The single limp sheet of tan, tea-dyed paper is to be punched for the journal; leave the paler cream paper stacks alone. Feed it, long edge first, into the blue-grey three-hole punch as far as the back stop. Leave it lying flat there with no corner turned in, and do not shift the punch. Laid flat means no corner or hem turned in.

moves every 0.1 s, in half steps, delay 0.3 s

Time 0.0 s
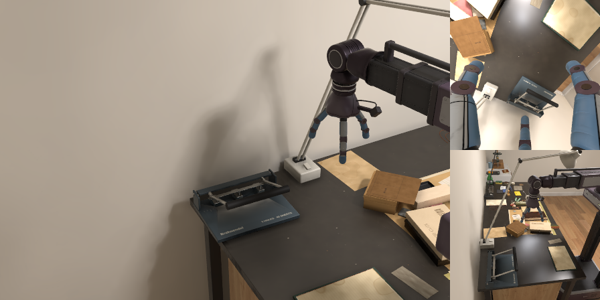C532 R568711602500600500409500458142t500418647i571541647m429541647e582650582

hold
R500504500
R500514500e500514500
R500528500e500528500
R500544500e500542500
R500560500e500554500
R500572500e500560500
R500576500e500562500
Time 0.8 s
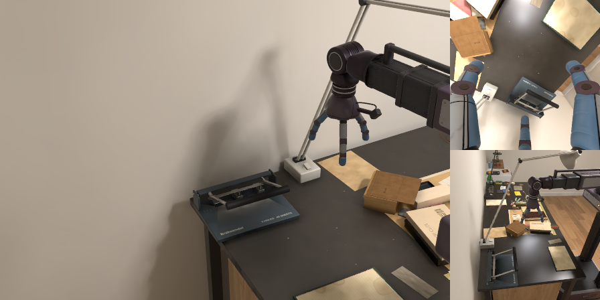C532 R568714602500600500409500458142t500418647i571541647m429541647e582653582

R500576500e500564500
R500578500e500564500
R500576500e500564500
R500576500e500564500
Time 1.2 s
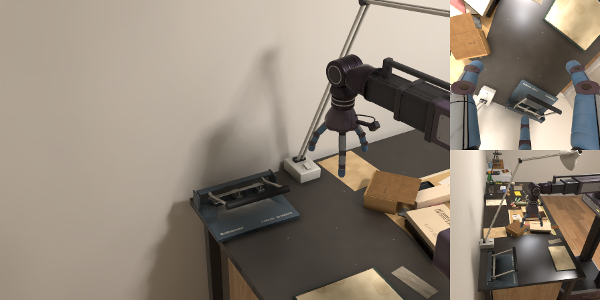C532 R568724602500600500409500458142t500418647i571541647m429541647e582662582

R500576500e500564500
R500576500e500564500
R500578500e500564500
R500576500e500564500
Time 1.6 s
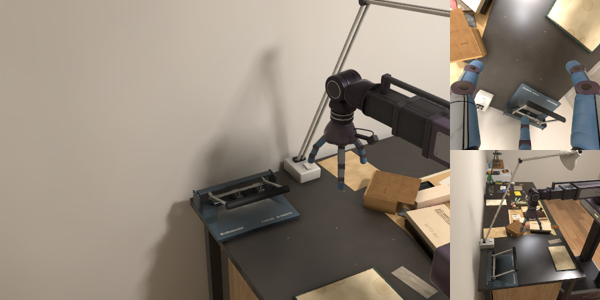C532 R568734602500600500409500458142t500418647i571541647m429541647e582672582

R500568500e500564500
R500556500e500556500
hold
R500518500
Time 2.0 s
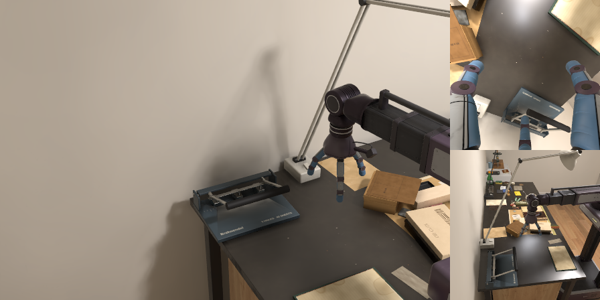C532 R568744602500600500409500458142t500418647i571541647m429541647e582682582

hold
hold
hold
R518500516t500504500i496498500m504498500
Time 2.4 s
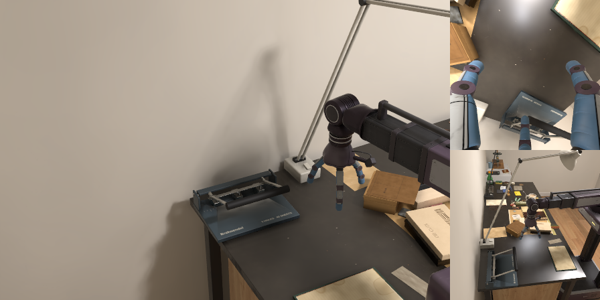C532 R568749602500600500409500458142t500418647i571541647m429541647e582687582

R538500534500498500500t500510500i492495500m508495500
R567500563t500512500i490494500m510494500
R588500583502496498500t500510500i491495500m509495500
R604500598t500507500i491495500m509495500
R611500604501496496500t500505500i491495500m509495500
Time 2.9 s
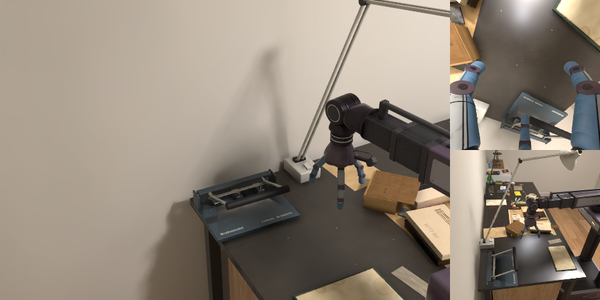C532 R571749605500600500410500457133t500425647i565537647m435537647e585687585

R612500608501496496500t500505500i491495500m509495500
R611500610501496496500t500506500i491495500m509495500
R602500617502496498500t500507500i491495500m509495500
R591500623502496498500t500508500i491494500m509495500
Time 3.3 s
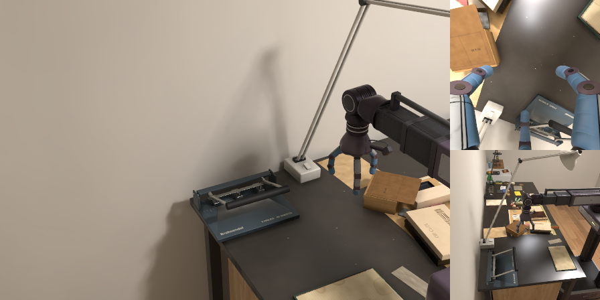C532 R586749619501600501410501456110t500435647i554531647m447531647e598687599

R573500633502496498500t500508500i491495500m509495500
R557500643t500508500i496498500m504498500
R539500649502498498500t500508500i496498500m504498500
R528500654502498498500t500508500
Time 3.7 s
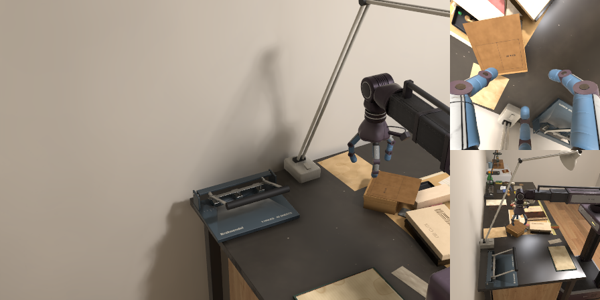C532 R601749637502600501411502454088t500444647i543525647m457525647e609687616

R518500654t500502499i495497499m505497499
R516500654502498498500t500509499i486492497m514492497
R514500655t500502500i498499500m502499500
R514500653502498498500t500502500i503502500m497502500
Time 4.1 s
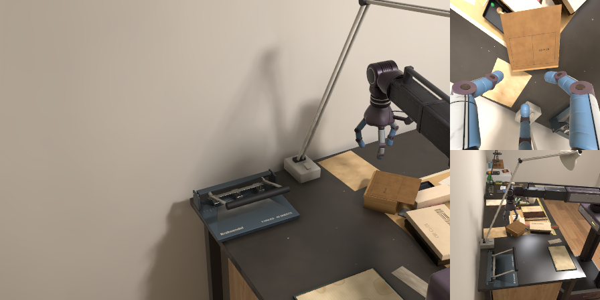C532 R607749660503600501412503452074t500454647i538522647m461523647e612687638

R511500633i507504501m493504501
R509500606
R505500567
hold
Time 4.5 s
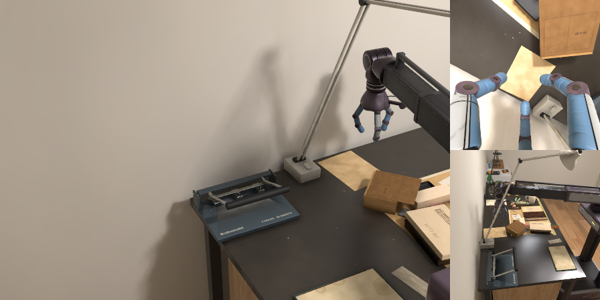C532 R609749684504600502413504452066t500457647i535520646m465520646e612687661

R501500514
hold
hold
hold
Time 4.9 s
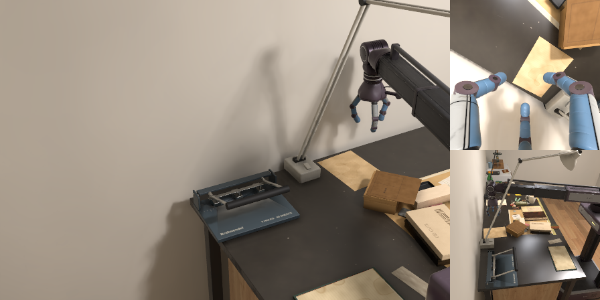C532 R610749695504600502413505451070t500457646i537522646m463522646e612687669

hold
R500508500e500508498
R500520500e500520498
R500538500e500538498
R500554500e500550498
R500570500e502560498
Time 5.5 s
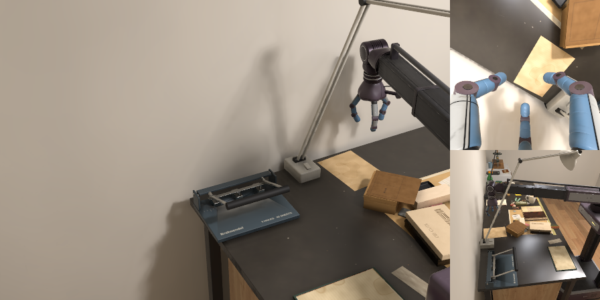C532 R610749695505600502413505451070t500457646i537522646m463522646e612688669

R500576500e502562498
R500578500e502564498
R500576500e500564498
R500576500e500564498
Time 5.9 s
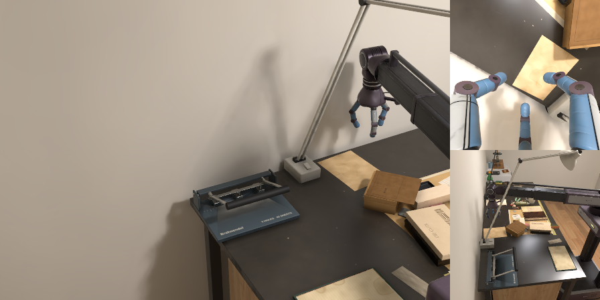C532 R610757695504600502413505451070t500457646i537522646m463522646e613696669

R500576500e500564498
R500576500e500564498
R500576500e500564498
R500576500e500564498
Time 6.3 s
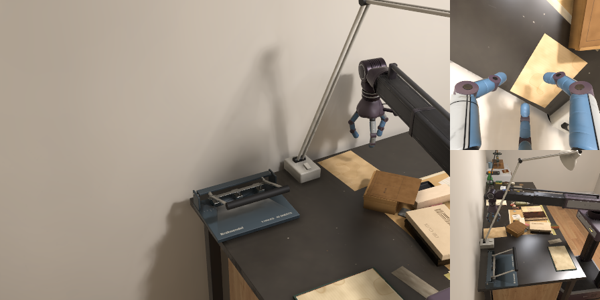C532 R610767695504600502413505451070t500457646i537522646m463522646e613706669

R500570500e500564498
R500558500e499558496
R500540500e499540496
hold
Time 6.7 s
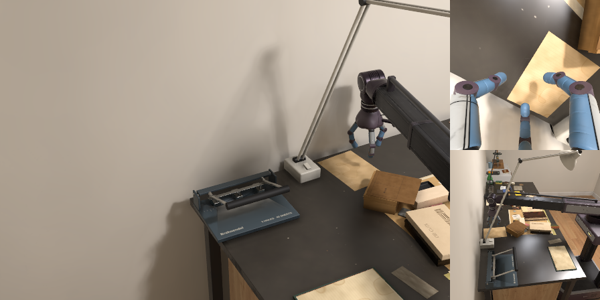C532 R610777695504600502413505451070t500457646i537522646m463522646e613716669

hold
hold
hold
hold
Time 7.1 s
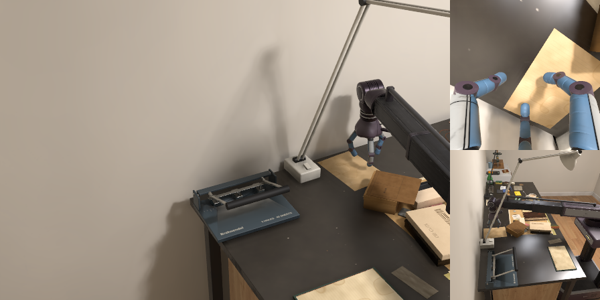C532 R610783695505600502413505451070t500457646i537522646m463522646e612721669

R500502500
hold
R500504500
R500506500
R500508500
R500510500
R500510500
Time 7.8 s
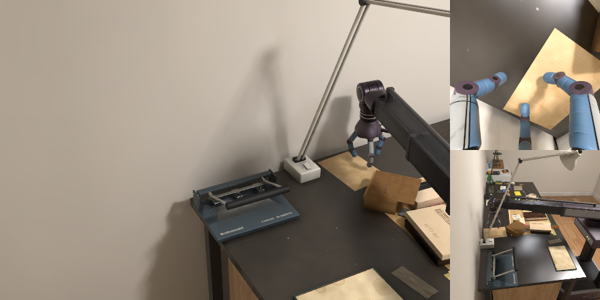C532 R610783695505600502413505451070t500457646i537522646m463522646e612722669

R500512500
R500512500
R500514500
R500514500
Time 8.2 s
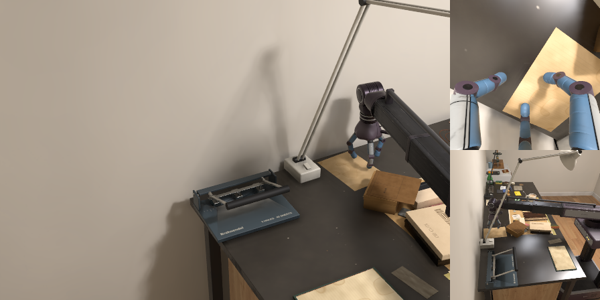C532 R610785695505600502413505451070t500457646i537522646m463522646e612723669

R500514500
R500514500
R500500500e500498500
hold
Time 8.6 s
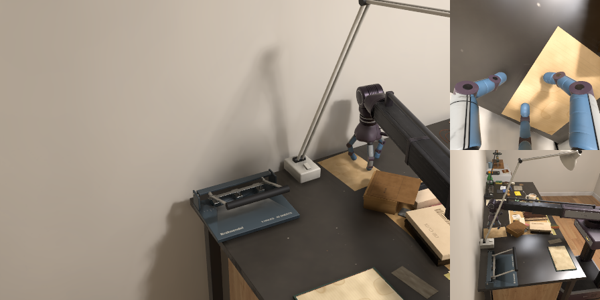C532 R610787695504600502413505451070t500457646i537521646m463522646e612725669

hold
Ri501502502m500501502
hold
Rt500502500i499500501m502500501
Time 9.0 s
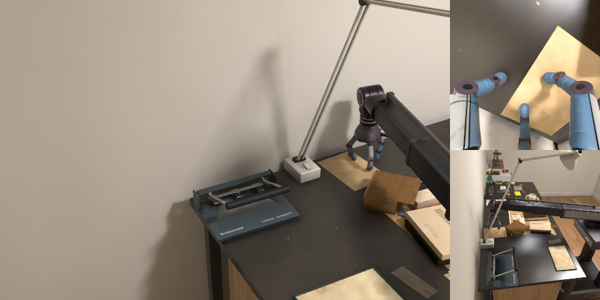C532 R610787695504600502413504451070t500457646i537521646m462521646e613725670

Rt500508500i494497500m506497500
Rt500512500i489494500m511494500
Rt500512500i489494500
Rt500512500i489494500m511494500
Rt500510500i490494500m511494500
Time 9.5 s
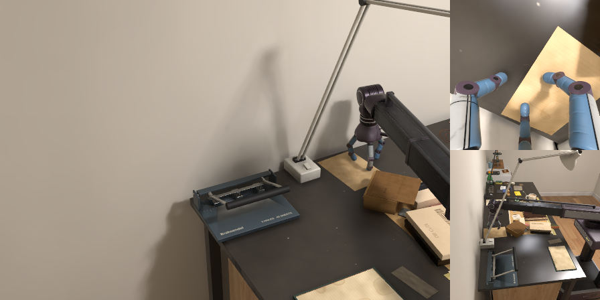C532 R610787695504600502413504451064t500461647i535520647m464520647e613725669

Rt500505499i493496498m507496498
Rt500513495i483490493m517490493
Rt500516493i480489490m520489490
hold
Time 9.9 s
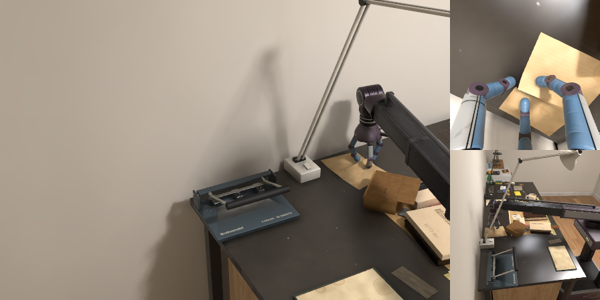C532 R610787695504600502413505451035t500476647i522513647m477513647e613725669

Rt500508498i491495496m508495497
Rt500502501i498499501m502499501
Rt500499502i501501502m499500502
Ri502502502m498501502
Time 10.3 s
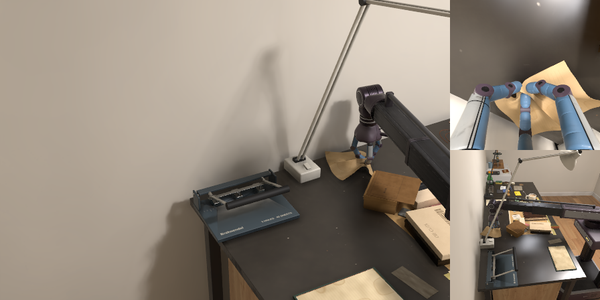C532 R610787695504600502413505451005t500488642i508504640m491505640e612725669

Rt500499501i503502502m497502502
Rt500498501i504503503m497502502
Ri504502503m496502503
Rt500498501i503502502
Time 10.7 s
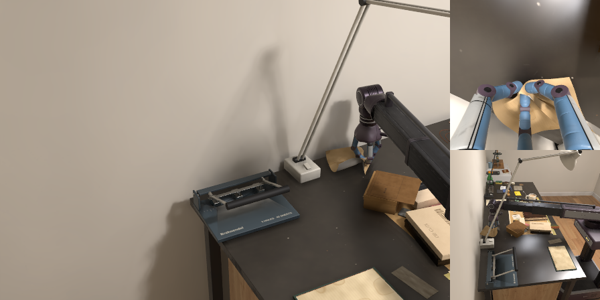C532 R610787695504600502413505451007t500487644i509505642m490506643e612725669

Rm497502502
Rt500499501i502501501
hold
Ri501501501m498501501
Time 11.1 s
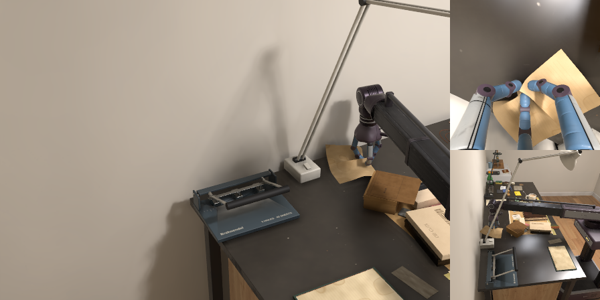C532 R610787695504600502413505451014t500484645i513507645m487507645e612725669

hold
hold
hold
hold
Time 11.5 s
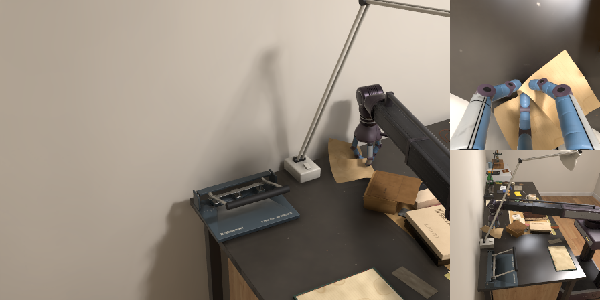C532 R610787695504600502413505451017t500483646i514508646m486508645e612725669

Ri489494496m510495497
hold
Ri489494495m510494496
Ri491495496m509494496
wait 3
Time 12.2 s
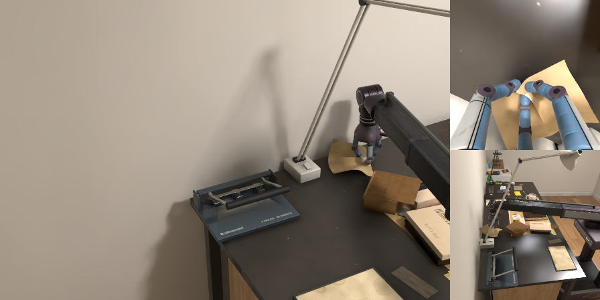C532 R610787695504600502413505451007t500483646i508503644m492504644e612725669

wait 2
R500496500
R500488500e500488500
R500472500e500472500
R500456500e500458500
R500438500e500446500
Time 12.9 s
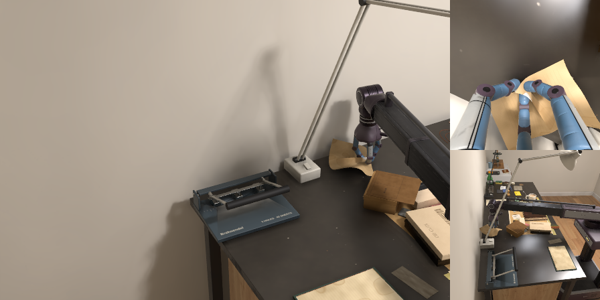C532 R610786695505600502413505451007t500482647i508501644m492503645e612725669

R500424500e498440500
R500424500e500438500
R500424500e500436500
R500422500e500436500
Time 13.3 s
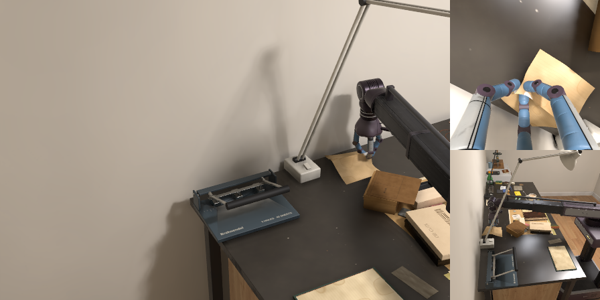C532 R610779695505600502413505451007t500482647i508501644m492502644e612718669

R500424500e500436500
R500424500e500436500
R500422500e500436500
R500422500e500436500
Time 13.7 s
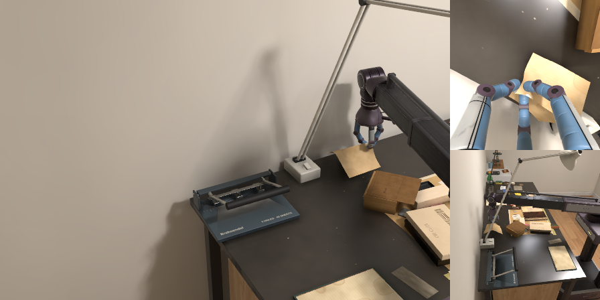C532 R610769695505600502413505451007t500482647i508501644m492502644e612708669

R500424500e500436500
R500428500e500436500
R500438500e502438502
R500454500e502454502
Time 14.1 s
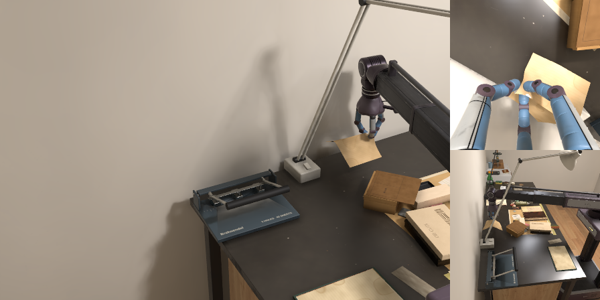C532 R610759695505600502413505451007t500482647i508501644m492502644e612698669

hold
hold
hold
hold
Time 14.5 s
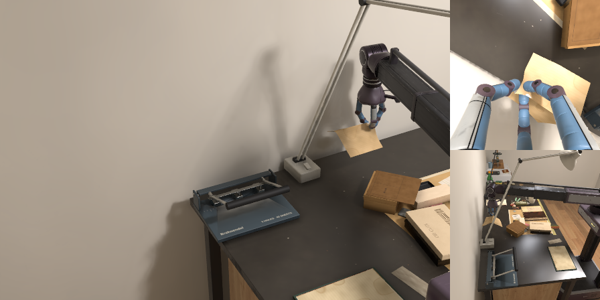C532 R610751695504600502413505451007t500482647i508501644m492502644e612690669

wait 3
R503498485500504502500
R507500468499510504500
R514500442497520507500
R517500418498526509500
R523500392496534511500
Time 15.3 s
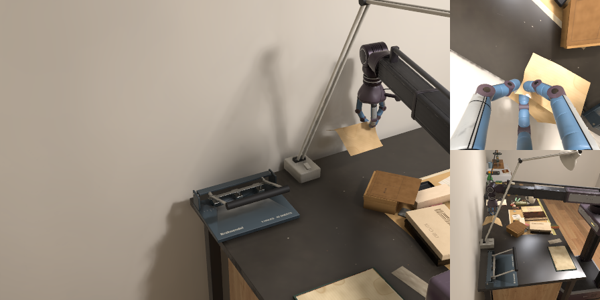C532 R610751694504600502412505452007t500482647i508501644m492502644e613689668

R527498371497542515500
R527498357496546517500
R524496351496550517500
R513496349496550517500
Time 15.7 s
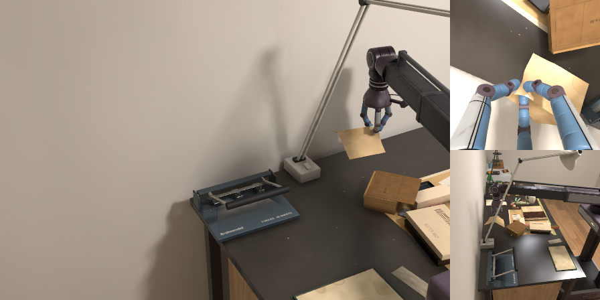C532 R613751682500600501406500465007t500482647i508501644m492502644e619689654

R502496352498550519500
R484496354498550519500
R464496358500550518500
R445496363499550515500
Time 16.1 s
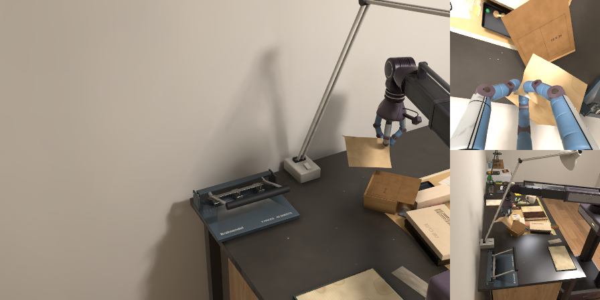C532 R616750659490600500401491490007t500482647i508501644m492502644e627689631

R429496366501550512500
R416496371500550510500
R410496373499550506500
R407496375499550504500
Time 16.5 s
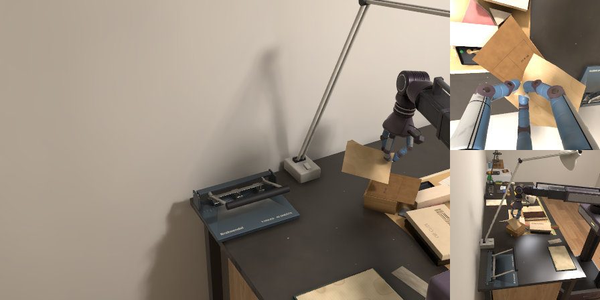C532 R611750637482598504403482517007t500482647i508501644m492502644e625689608

R405498378500550502500
R401498379500550502500
R398500381500550502500
R393500387500550502500
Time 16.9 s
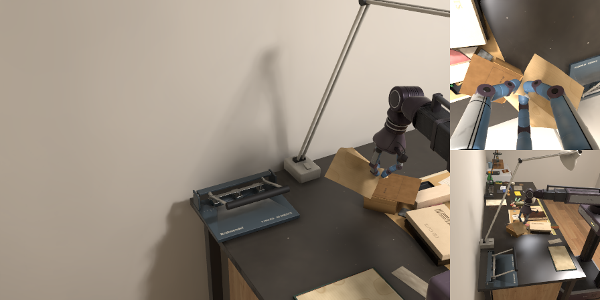C532 R597749618481598509412479541007t500482647i508501644m492502644e615689586

R386500394500550500500
R378500404500550500500
R370500414500550502500
R365500426498548502500
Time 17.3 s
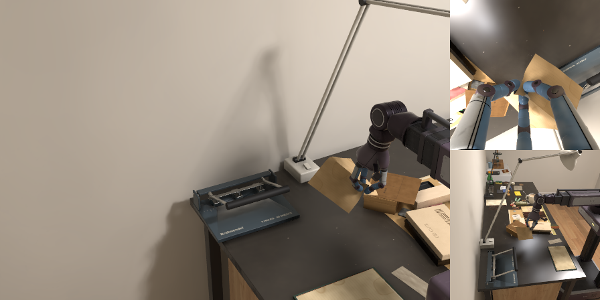C532 R581749600483598515426478563007t500482647i508501644m492502644e601689567

R358500433498546502500
R355500440498540502500
R356500444500532502500
R368500450500524502500
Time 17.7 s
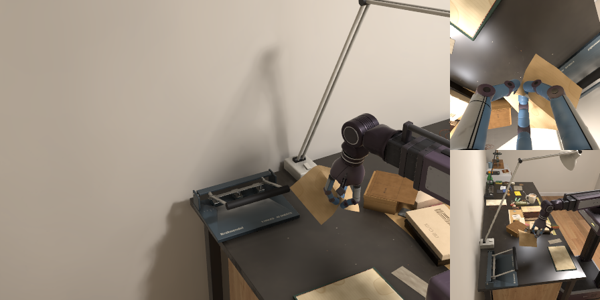C532 R562749587488598519444478580007t500482647i507501644m492502644e583689556

R386500458500516500500
R408500465
R431500474500506500500
R457500483
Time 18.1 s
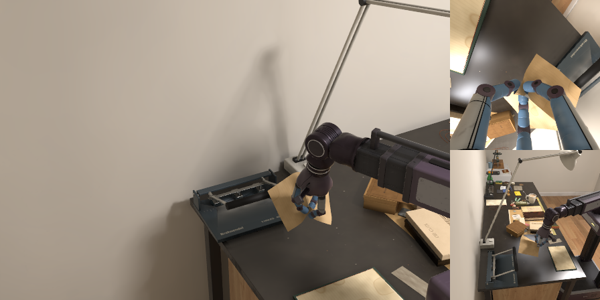C532 R540749578491597521459477588006t500482647i507501644m492502644e563689550

hold
hold
hold
R498500500
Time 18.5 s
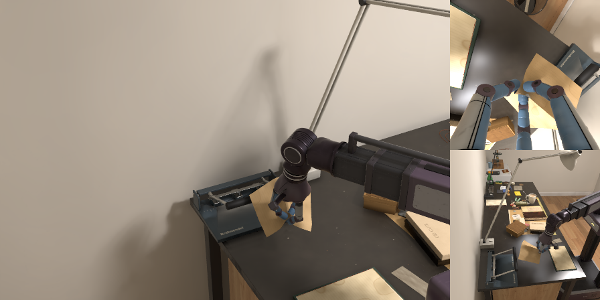C532 R530749574492597521462478590006t500482647i507501644m492502644e555689547

hold
hold
hold
R500504500
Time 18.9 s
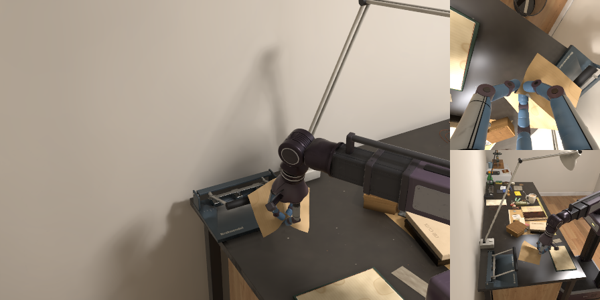C532 R529749574492597521462478590006t500482647i507501644m492502644e555689547

R500514500e502514500
R500530500e502532500
R500550500e500544502
R500568500e499556504
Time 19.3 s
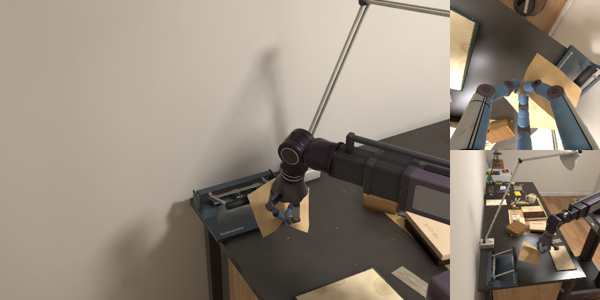C532 R529749574492597521462478590006t500482647i507501644m492502644e555690547

R500574500e499562504
R500576500e499564504
R500574500e500564502
R500576500e500564502
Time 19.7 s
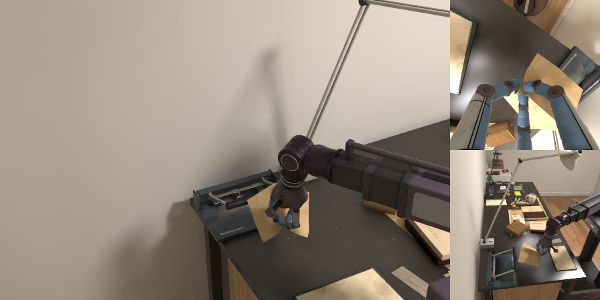C532 R529756574492598520462478590006t500482647i507501644m492502644e555697548

R500574500e500564502
R500574500e500564500
R500566500e502564498
R500554500e503554495
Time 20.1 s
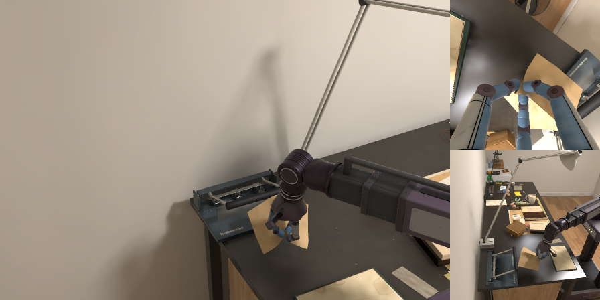C532 R529766574492598520462479590006t500482647i507501644m492502644e555707548

hold
hold
hold
hold
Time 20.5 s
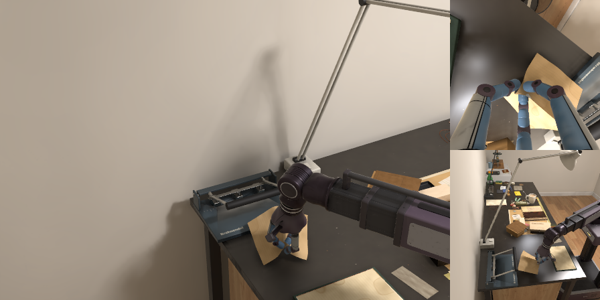C532 R529776574492597521462478590006t500482647i507501644m492502644e555716547

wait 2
R500500502
R499500504500494500500
R498500511500488500500
R496500517500480500500
R495500526500472500500
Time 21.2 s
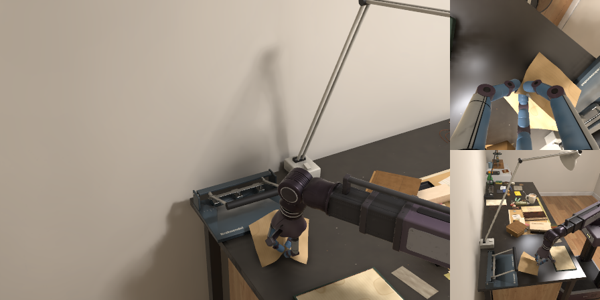C532 R529777574492597521462478590006t500482647i507501644m492502644e555717548

R491500535498468500500
R487500544498466500500
R481502553498468498500
R477502563498470498500
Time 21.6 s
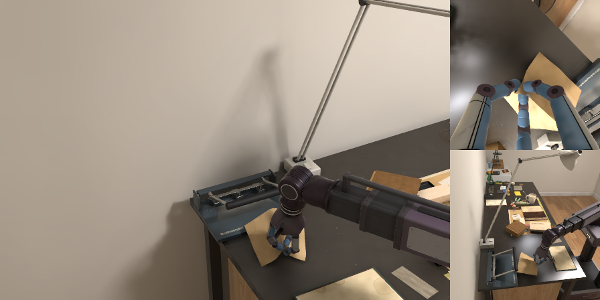C532 R528777577489597519451478584006t500482647i507501644m492502644e555717551

R476500567498478498500
R474500569500486500500
R474500569
R474498567502498502500
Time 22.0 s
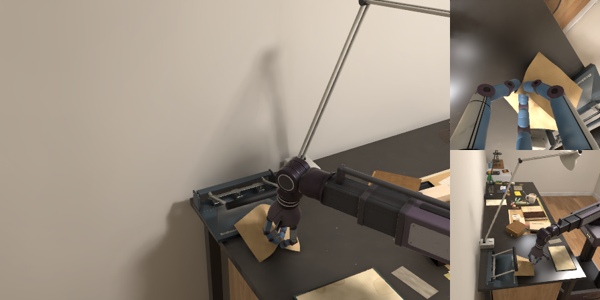C532 R525777586487598516438479576006t500482647i507501644m492502644e553717561

R476498559
R482498547503500503500
R489498531
hold
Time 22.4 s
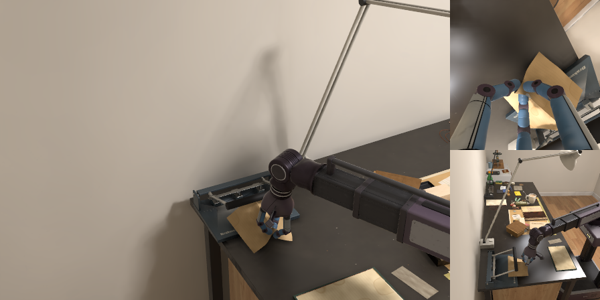C532 R521777596486598516436479574006t500482647i507501644m492502644e549717570

hold
hold
hold
Rt500489500i508508502m493507502
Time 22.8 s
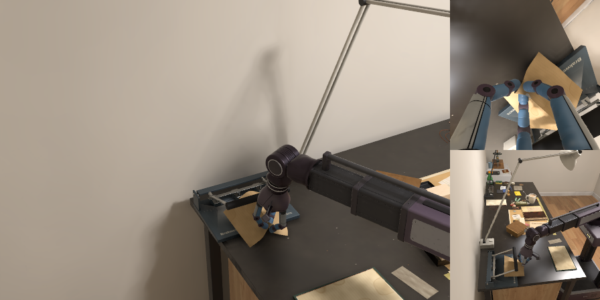C532 R520777600485597517436477573006t500482647i507501644m492502644e548717573

Rt500487501i505506500m495506500
Rt500479504i509508504m495506500
Rt500479502i514509505m493505500
Rt500478501i514509505m491505501
Rt500478500i514509504m490505502
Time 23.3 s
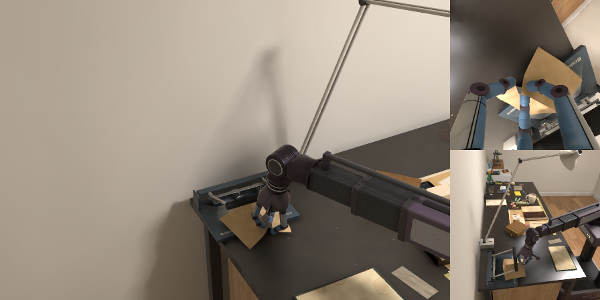C532 R520777600485597517436477573024t500469648i513507645m487507645e548717573

Rt500478498i515509503m490506502
Rt500478496i515509502m492505501
Rt500478495i515509501
Rt500479493i515509500
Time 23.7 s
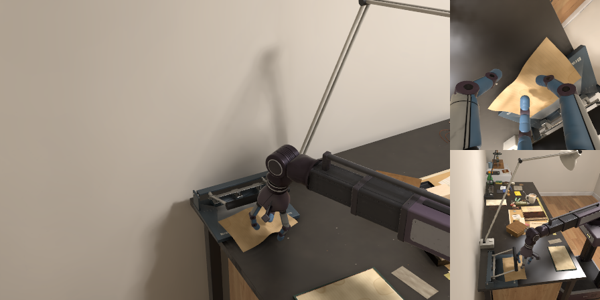C532 R520777600485597517436477573064t500440649i530518651m477513646e548717573

Rt500479491i516509499
Rt500482491i516509498
Rt500488494i516508497
Rt500492496i515508495
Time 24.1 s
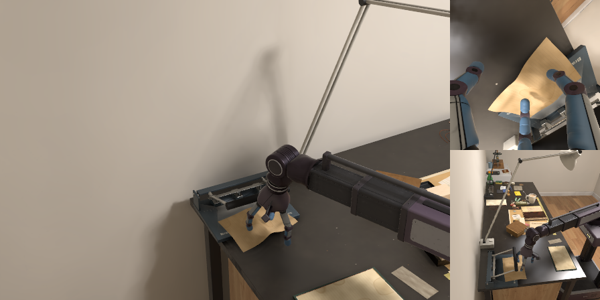C532 R520777600485597517436477573100t500413641i548528652m472516647e548717573

R500500498t500494497i515509494
R505500487502494498500t500494497i515509493
R511500469503486493500t500495497i514508493
R520502444504474491500t500495497i514508492
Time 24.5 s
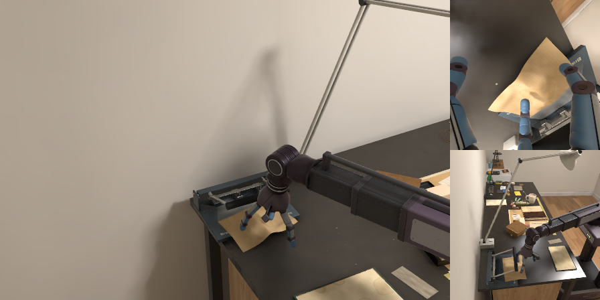C532 R520777600485597517436477573124t500399635i567538648m472516647e548717573

R529502426503464487500t500495497i514508491
R533502417503458487500t500496496i513508490
R535502416501454485500t500495496i513507489
R530504424497454484500t500496496i510506491
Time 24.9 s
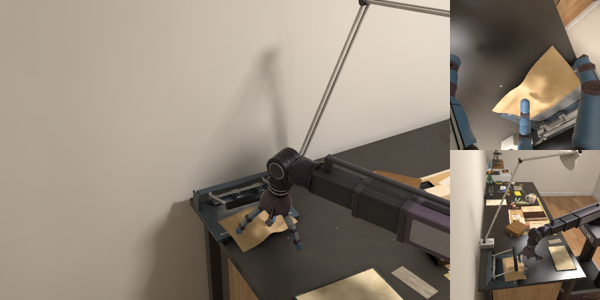C532 R522777594487598517428479566142t500392631i584549639m472516647e549717567

R528506432492456483500t500498498
R523506439488456484500t500500499
R522506444486456485500
R523504446484456485500i501500499
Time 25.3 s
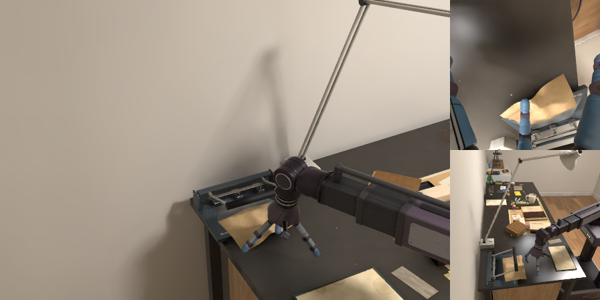C532 R527777581491599514413485547142t500388626i597556627m472516647e552717558

R521502448484456485500
R519502455485462489500
R514500464488470490500i499500500
R511500475
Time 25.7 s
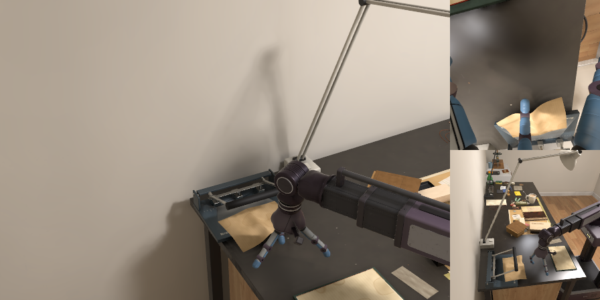C532 R531778573497600505403495526142t500388626i598557626m472516647e553717555

R505500487495490497500
hold
hold
hold
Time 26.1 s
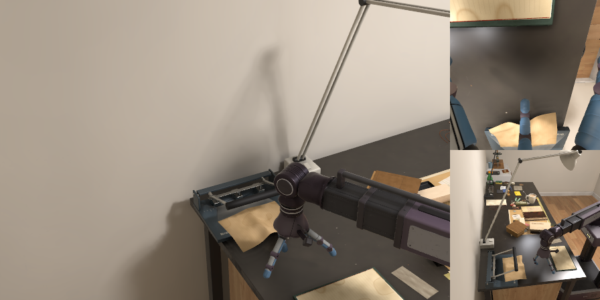C532 R533778568500600500401500513142t500388626i596556628m472516647e553717553

hold
Rm487507501
Rm485508502
Rm485508501
Rm485509500
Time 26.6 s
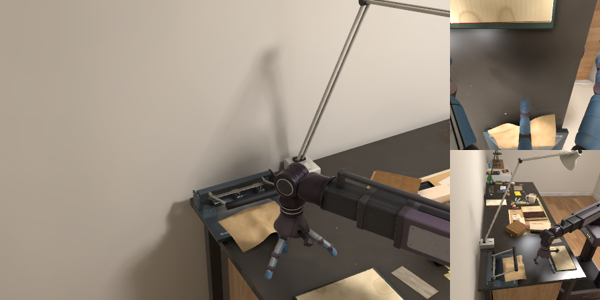C532 R533778568500600499401500512142t500388626i596556628m470517647e553717553

Rm485509499
Rm485509498
Rm485509497
Rm485509496
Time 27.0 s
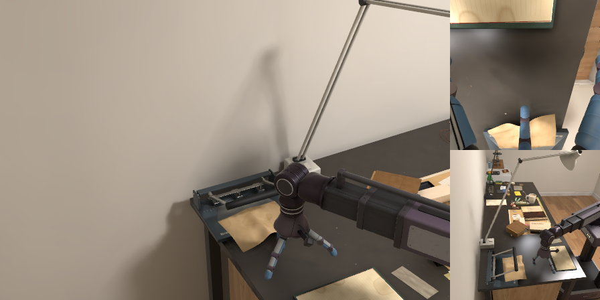C532 R533778568500600499401500512142t500388626i596556628m450529648e553717553

Rm485509495
Rm486508494
Rm488507494
Rm491505496
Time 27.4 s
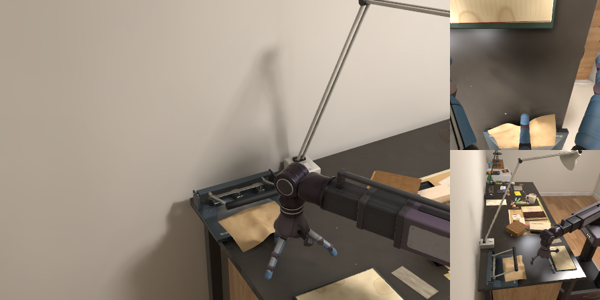C532 R533778568500600499401500512142t500388626i596556628m432539644e553717553

Rm494504497
Rm495503498
Rm496502498
R500510500m496502498e500510500
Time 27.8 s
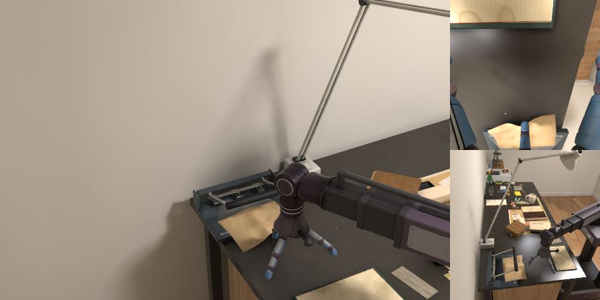C532 R533778568500600499401500512142t500388626i596556628m420546639e553717553

R500526500m496502498e500526500
R500542500e500542500
R500546500m497502498e500546500
R500538500m497502498e500538500
Rm497502498
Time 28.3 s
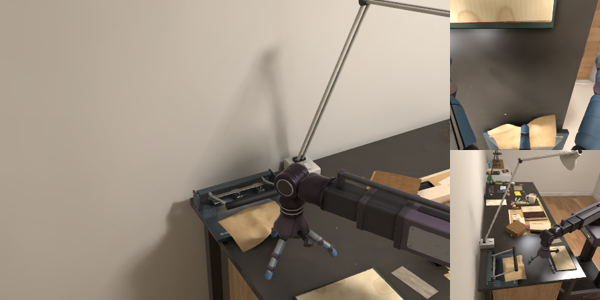C532 R533780568500600499401500512142t500388626i596556628m415549636e553720553

hold
Rm497501498
Rm497501498
hold
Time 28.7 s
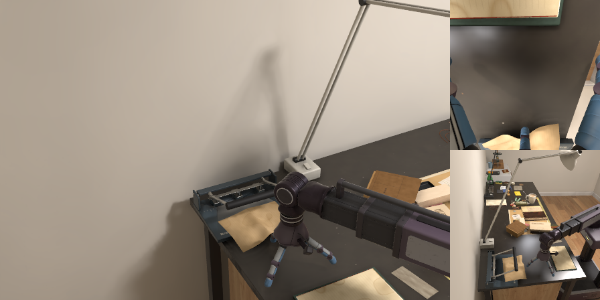C532 R533786568500600499401500512142t500388626i596556628m411551634e553724553

Rm498501499
hold
R499500504
R498500511
R496500519
R492500530502500502500
R488500538
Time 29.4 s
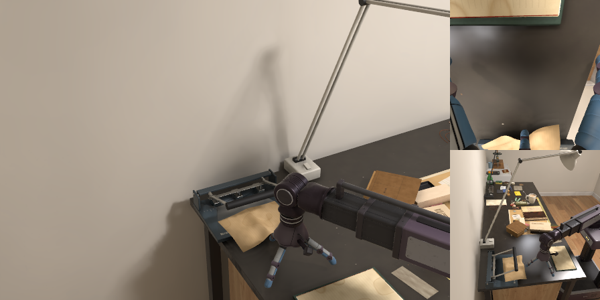C532 R533786568500600500401500512142t500388626i596556628m407553632e553724554

R482500541
R479500542
R479500542
R480500539
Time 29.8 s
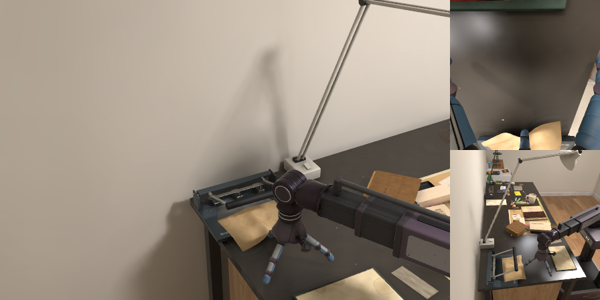C532 R531786573500600500401500512142t500388626i596556628m407553632e551724558

R483500533
R489500523
hold
hold
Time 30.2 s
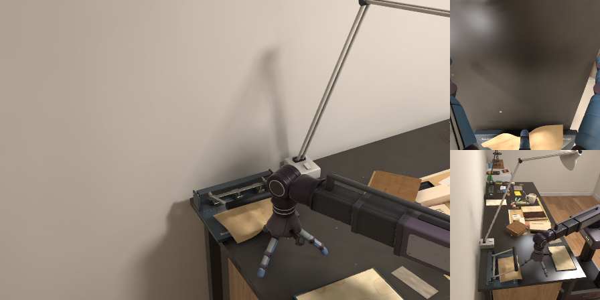C532 R528786579500600500401500512142t500388626i596556628m407553632e548724563

hold
hold
R497500505
R494500510
R489500515
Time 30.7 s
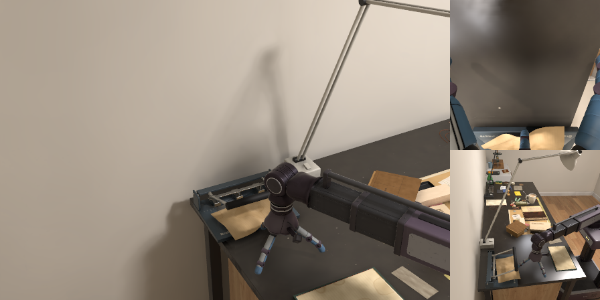C532 R527786581500600501401500512142t500388626i596556628m407553632e547724565

R487500517498500498500
R488500519
R489500517
R492500512
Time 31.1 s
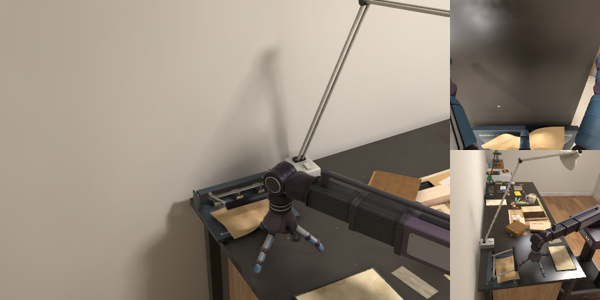C532 R526786582500600500401500512142t500388626i596556628m407553632e545724567

hold
hold
hold
hold
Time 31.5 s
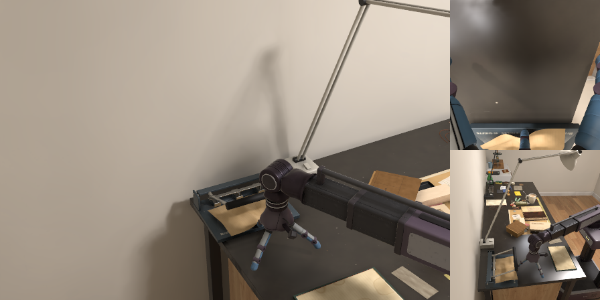C532 R525786584500600499401500512142t500388626i596556628m407553632e544724569

hold
R497500503
R491500506
R486500511
R485500514500500502500
R485500514
R486500511
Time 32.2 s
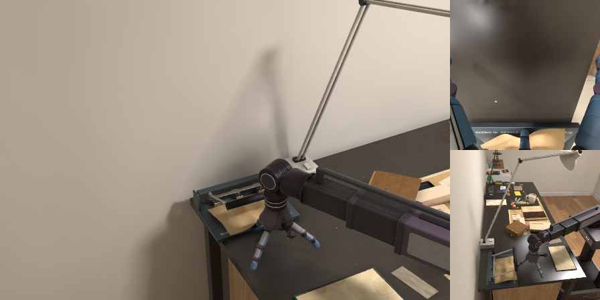C532 R524786585500600500401500512142t500388626i596556628m407553632e543724570

hold
hold
R500500498
R501500496
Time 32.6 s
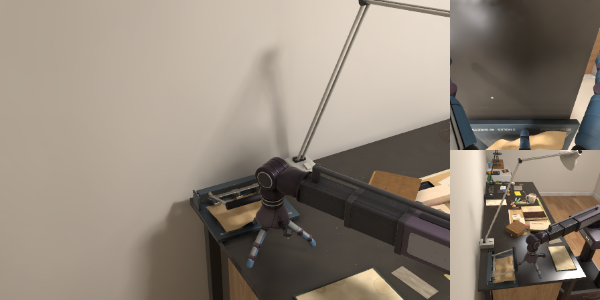C532 R521786587500600500401500512142t500388626i596556628m408553632e541724571

R503500493
R504500491
R504500491
R504500491
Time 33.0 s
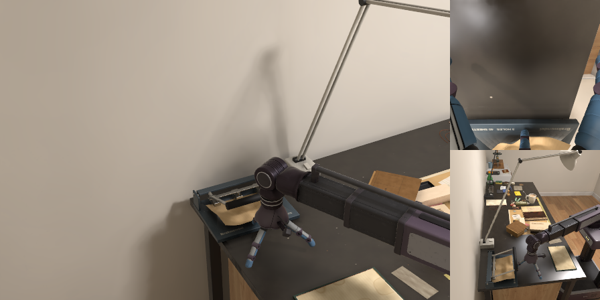C532 R521786586500600500401500512142t500388626i596556628m408553632e541724571

R503500493
hold
hold
hold
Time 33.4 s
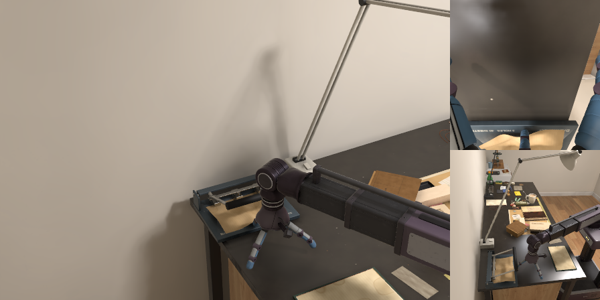C532 R522786585500600500401500512142t500388626i596556628m407553632e542724570

hold
R505498497507500503500
R511498495513498503500
R522498499520498506500
R532496505525500509500
R543494519527500510500
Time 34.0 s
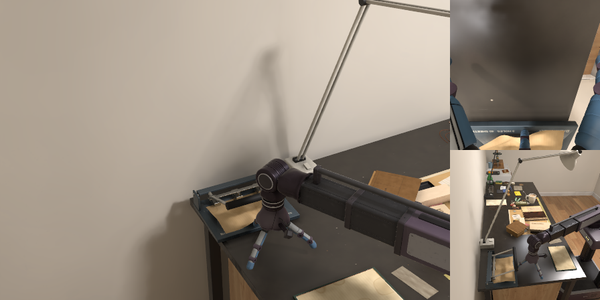C532 R522786585499600501401499512142t500388626i596556628m407553632e543724568

R552490531527500510500
R552490548523500509500
R548492561516500507500
R540496569
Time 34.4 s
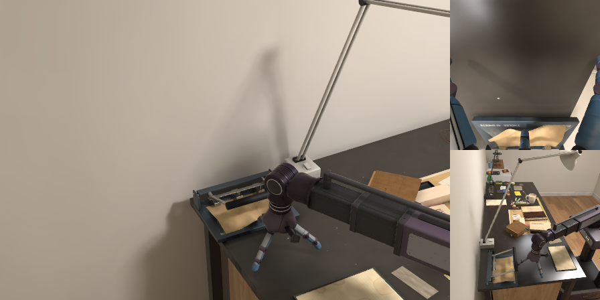C532 R527785586495599513401493511142t500388626i596556628m407553632e551724562

R532502569500500500500
R522506552490500494500
R513508530482500492500
R509508512475500489500
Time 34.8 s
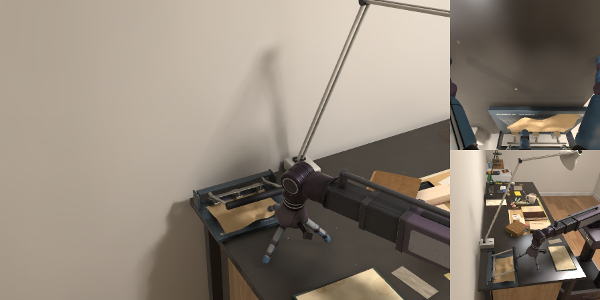C532 R534784596491597521401489510142t500388626i596556628m407553632e558724567

R507506505473500490500
R506504501475500489500
R504504501477500491500
hold
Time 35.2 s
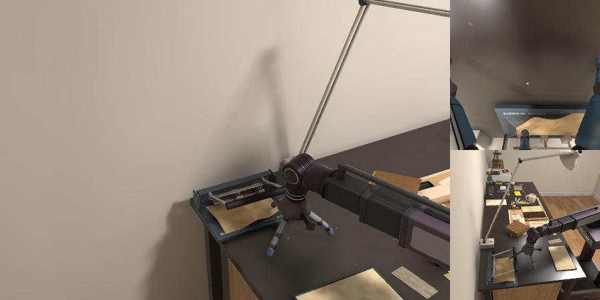C532 R536785600495599512401494511142t500388626i596556628m407553632e557724576

R502500500491500496500
hold
hold
hold
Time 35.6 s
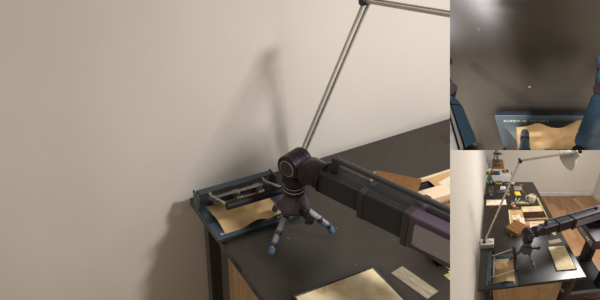C532 R537786600499600502401499512142t500388626i596556628m407553632e555724582

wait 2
R500502500
R500506500
R500508500
R500510500
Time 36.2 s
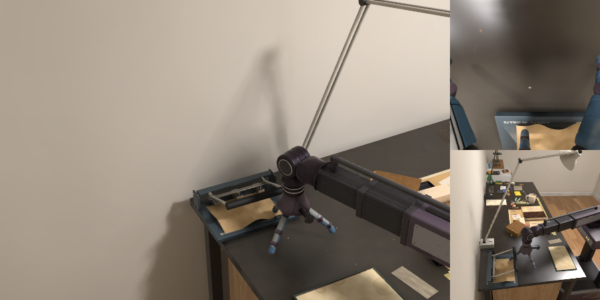C532 R537786600500600500401500512142t500388626i596556628m407553632e554724582

R500508500
R500506500
hold
hold
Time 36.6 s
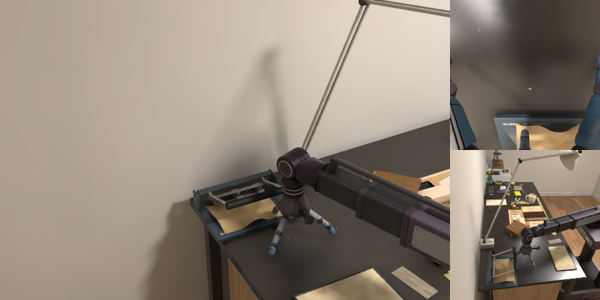C532 R537787600500600500401500512142t500388626i596556628m407553632e554726582

hold
R500502502500500500500
R500502502502500502500
R500500502504500501500
R500500500505502503500
R498500500505502503500
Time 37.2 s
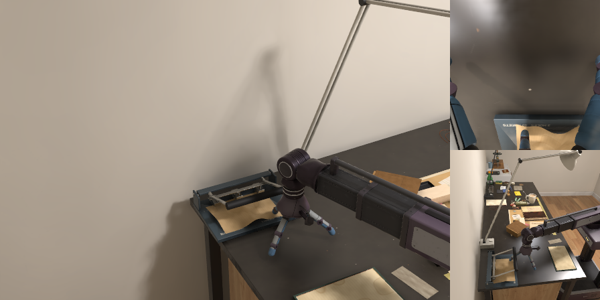C532 R537787600500600501401500512142t500388626i596556628m407553631e555726582

R498500500505502503500
R498500502507500503500
R500498502511500504500
R500498500513500505500
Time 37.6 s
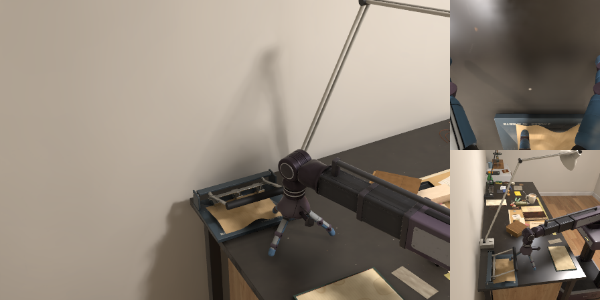C532 R537787600498600504401498512142t500388626i596556628m407553632e556726580

R500496500518500506500
R500494500518500508500
R500492500520500508500
R502492489518500508500
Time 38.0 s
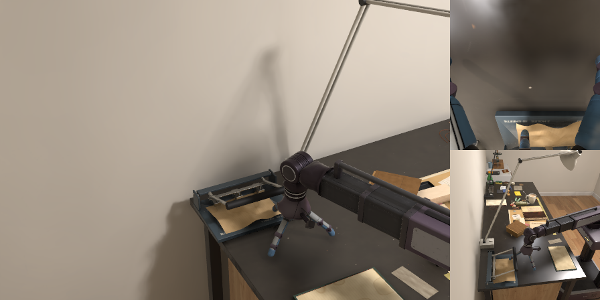C532 R537787601496599510401495512142t500388626i596556628m407553632e557726577

R503492477516500507500
R505494460512500506500
R509496449509500504500
R508496445
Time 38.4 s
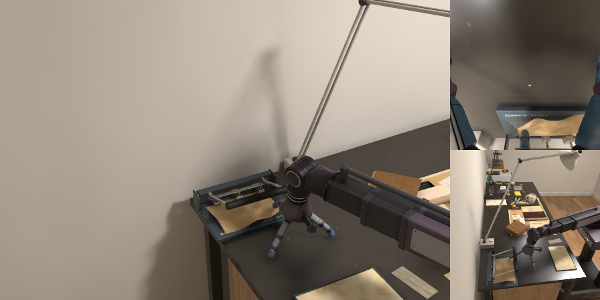C532 R537786600492598520401490511142t500388626i596556628m407553632e560726570

R507498449
R506498464
hold
hold
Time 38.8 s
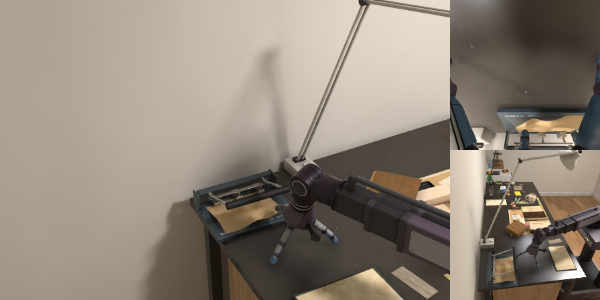C532 R538785592490597524401487511142t500388626i596556628m407553632e563726561

hold
hold
R500502490
R499502478498500498500
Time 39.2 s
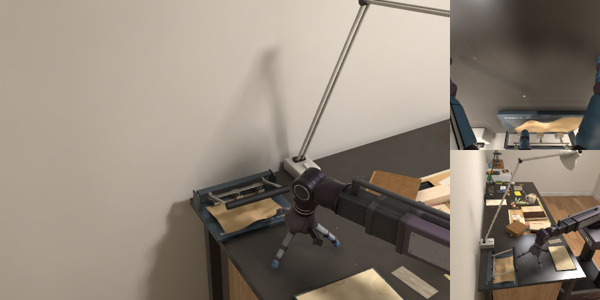C532 R539785590490597524401487511142t500388626i596556628m407553632e563726559

R500504463496500499500
R500504455493500497500
R500504453493500497500
R499502457493498497500
R499502469
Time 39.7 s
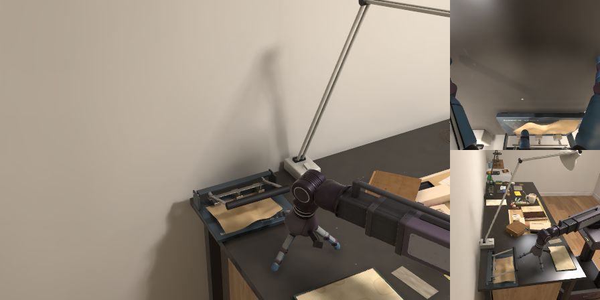C532 R539786585491597522401488511142t500388626i596556628m407553632e563726556

hold
R501500494
hold
hold
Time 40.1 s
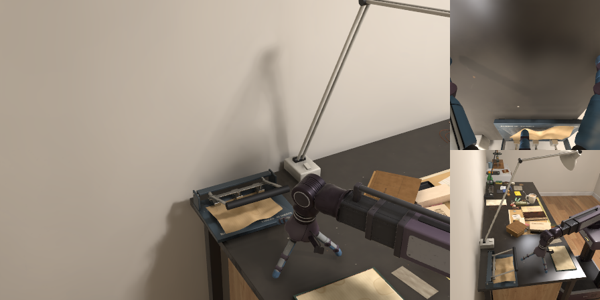C532 R539786580492598519401490511142t500388626i596556628m407553632e563726552

hold
R500492500e500492500
R500478500e500480500
R500460500e500462500
R500442500e502448498
R500428500e503440495
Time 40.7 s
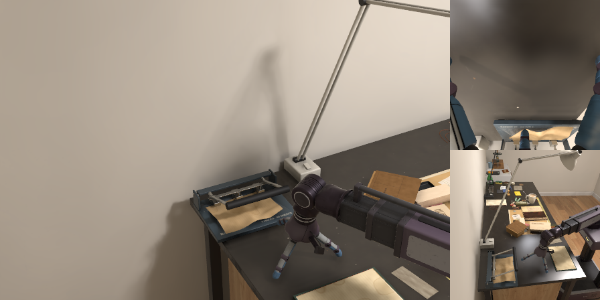C532 R539785579492598519401490511142t500388626i596556628m407553632e563725552

R500424500e503438495
R500424500e503436497
R500424502e502436498
R500424502e502436500
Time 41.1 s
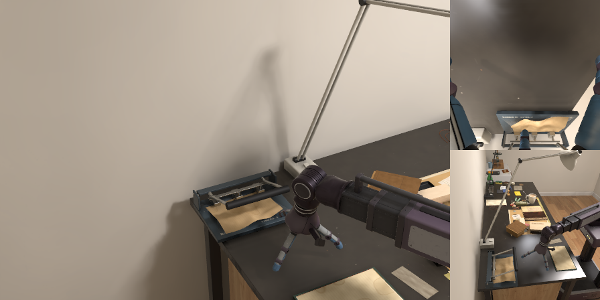C532 R539777579491598520401489511142t500388626i596556628m407553632e563717552

R500424500e502436500
R500424500e502436500
R500428500e500436500
R500440500e499438504
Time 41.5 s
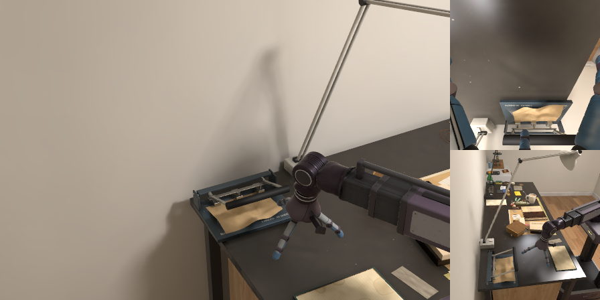C532 R539767580491598520401489510142t500388626i596556628m407553632e563707552

R500456500e499456504
hold
hold
hold
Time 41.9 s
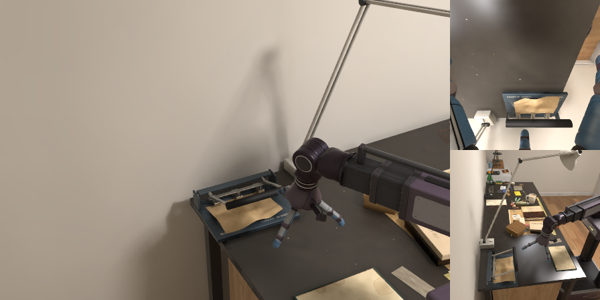C532 R539757579492598519401489511142t500388626i596556628m407553632e563697552

hold
hold
hold
hold
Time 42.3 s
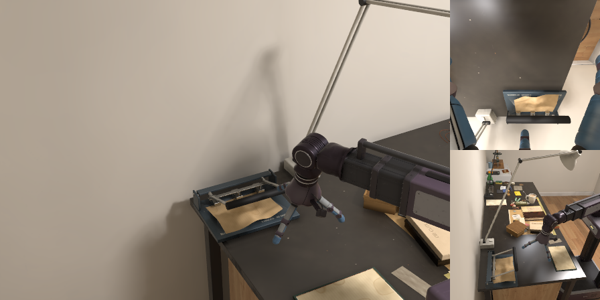C532 R539756579492598519401490511142t500388626i596556628m407553632e563696552

hold
hold
hold
hold
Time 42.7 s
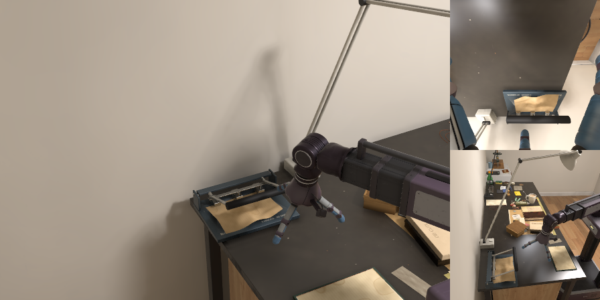C532 R539756579492598519401490511142t500388626i596556628m407553632e563696552

hold
hold
hold
hold
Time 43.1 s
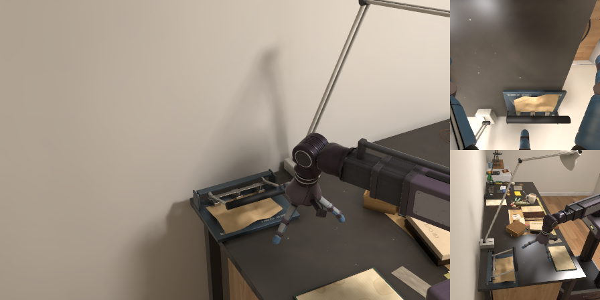C532 R539756579492598519401490511142t500388626i596556628m407553632e563696552

done
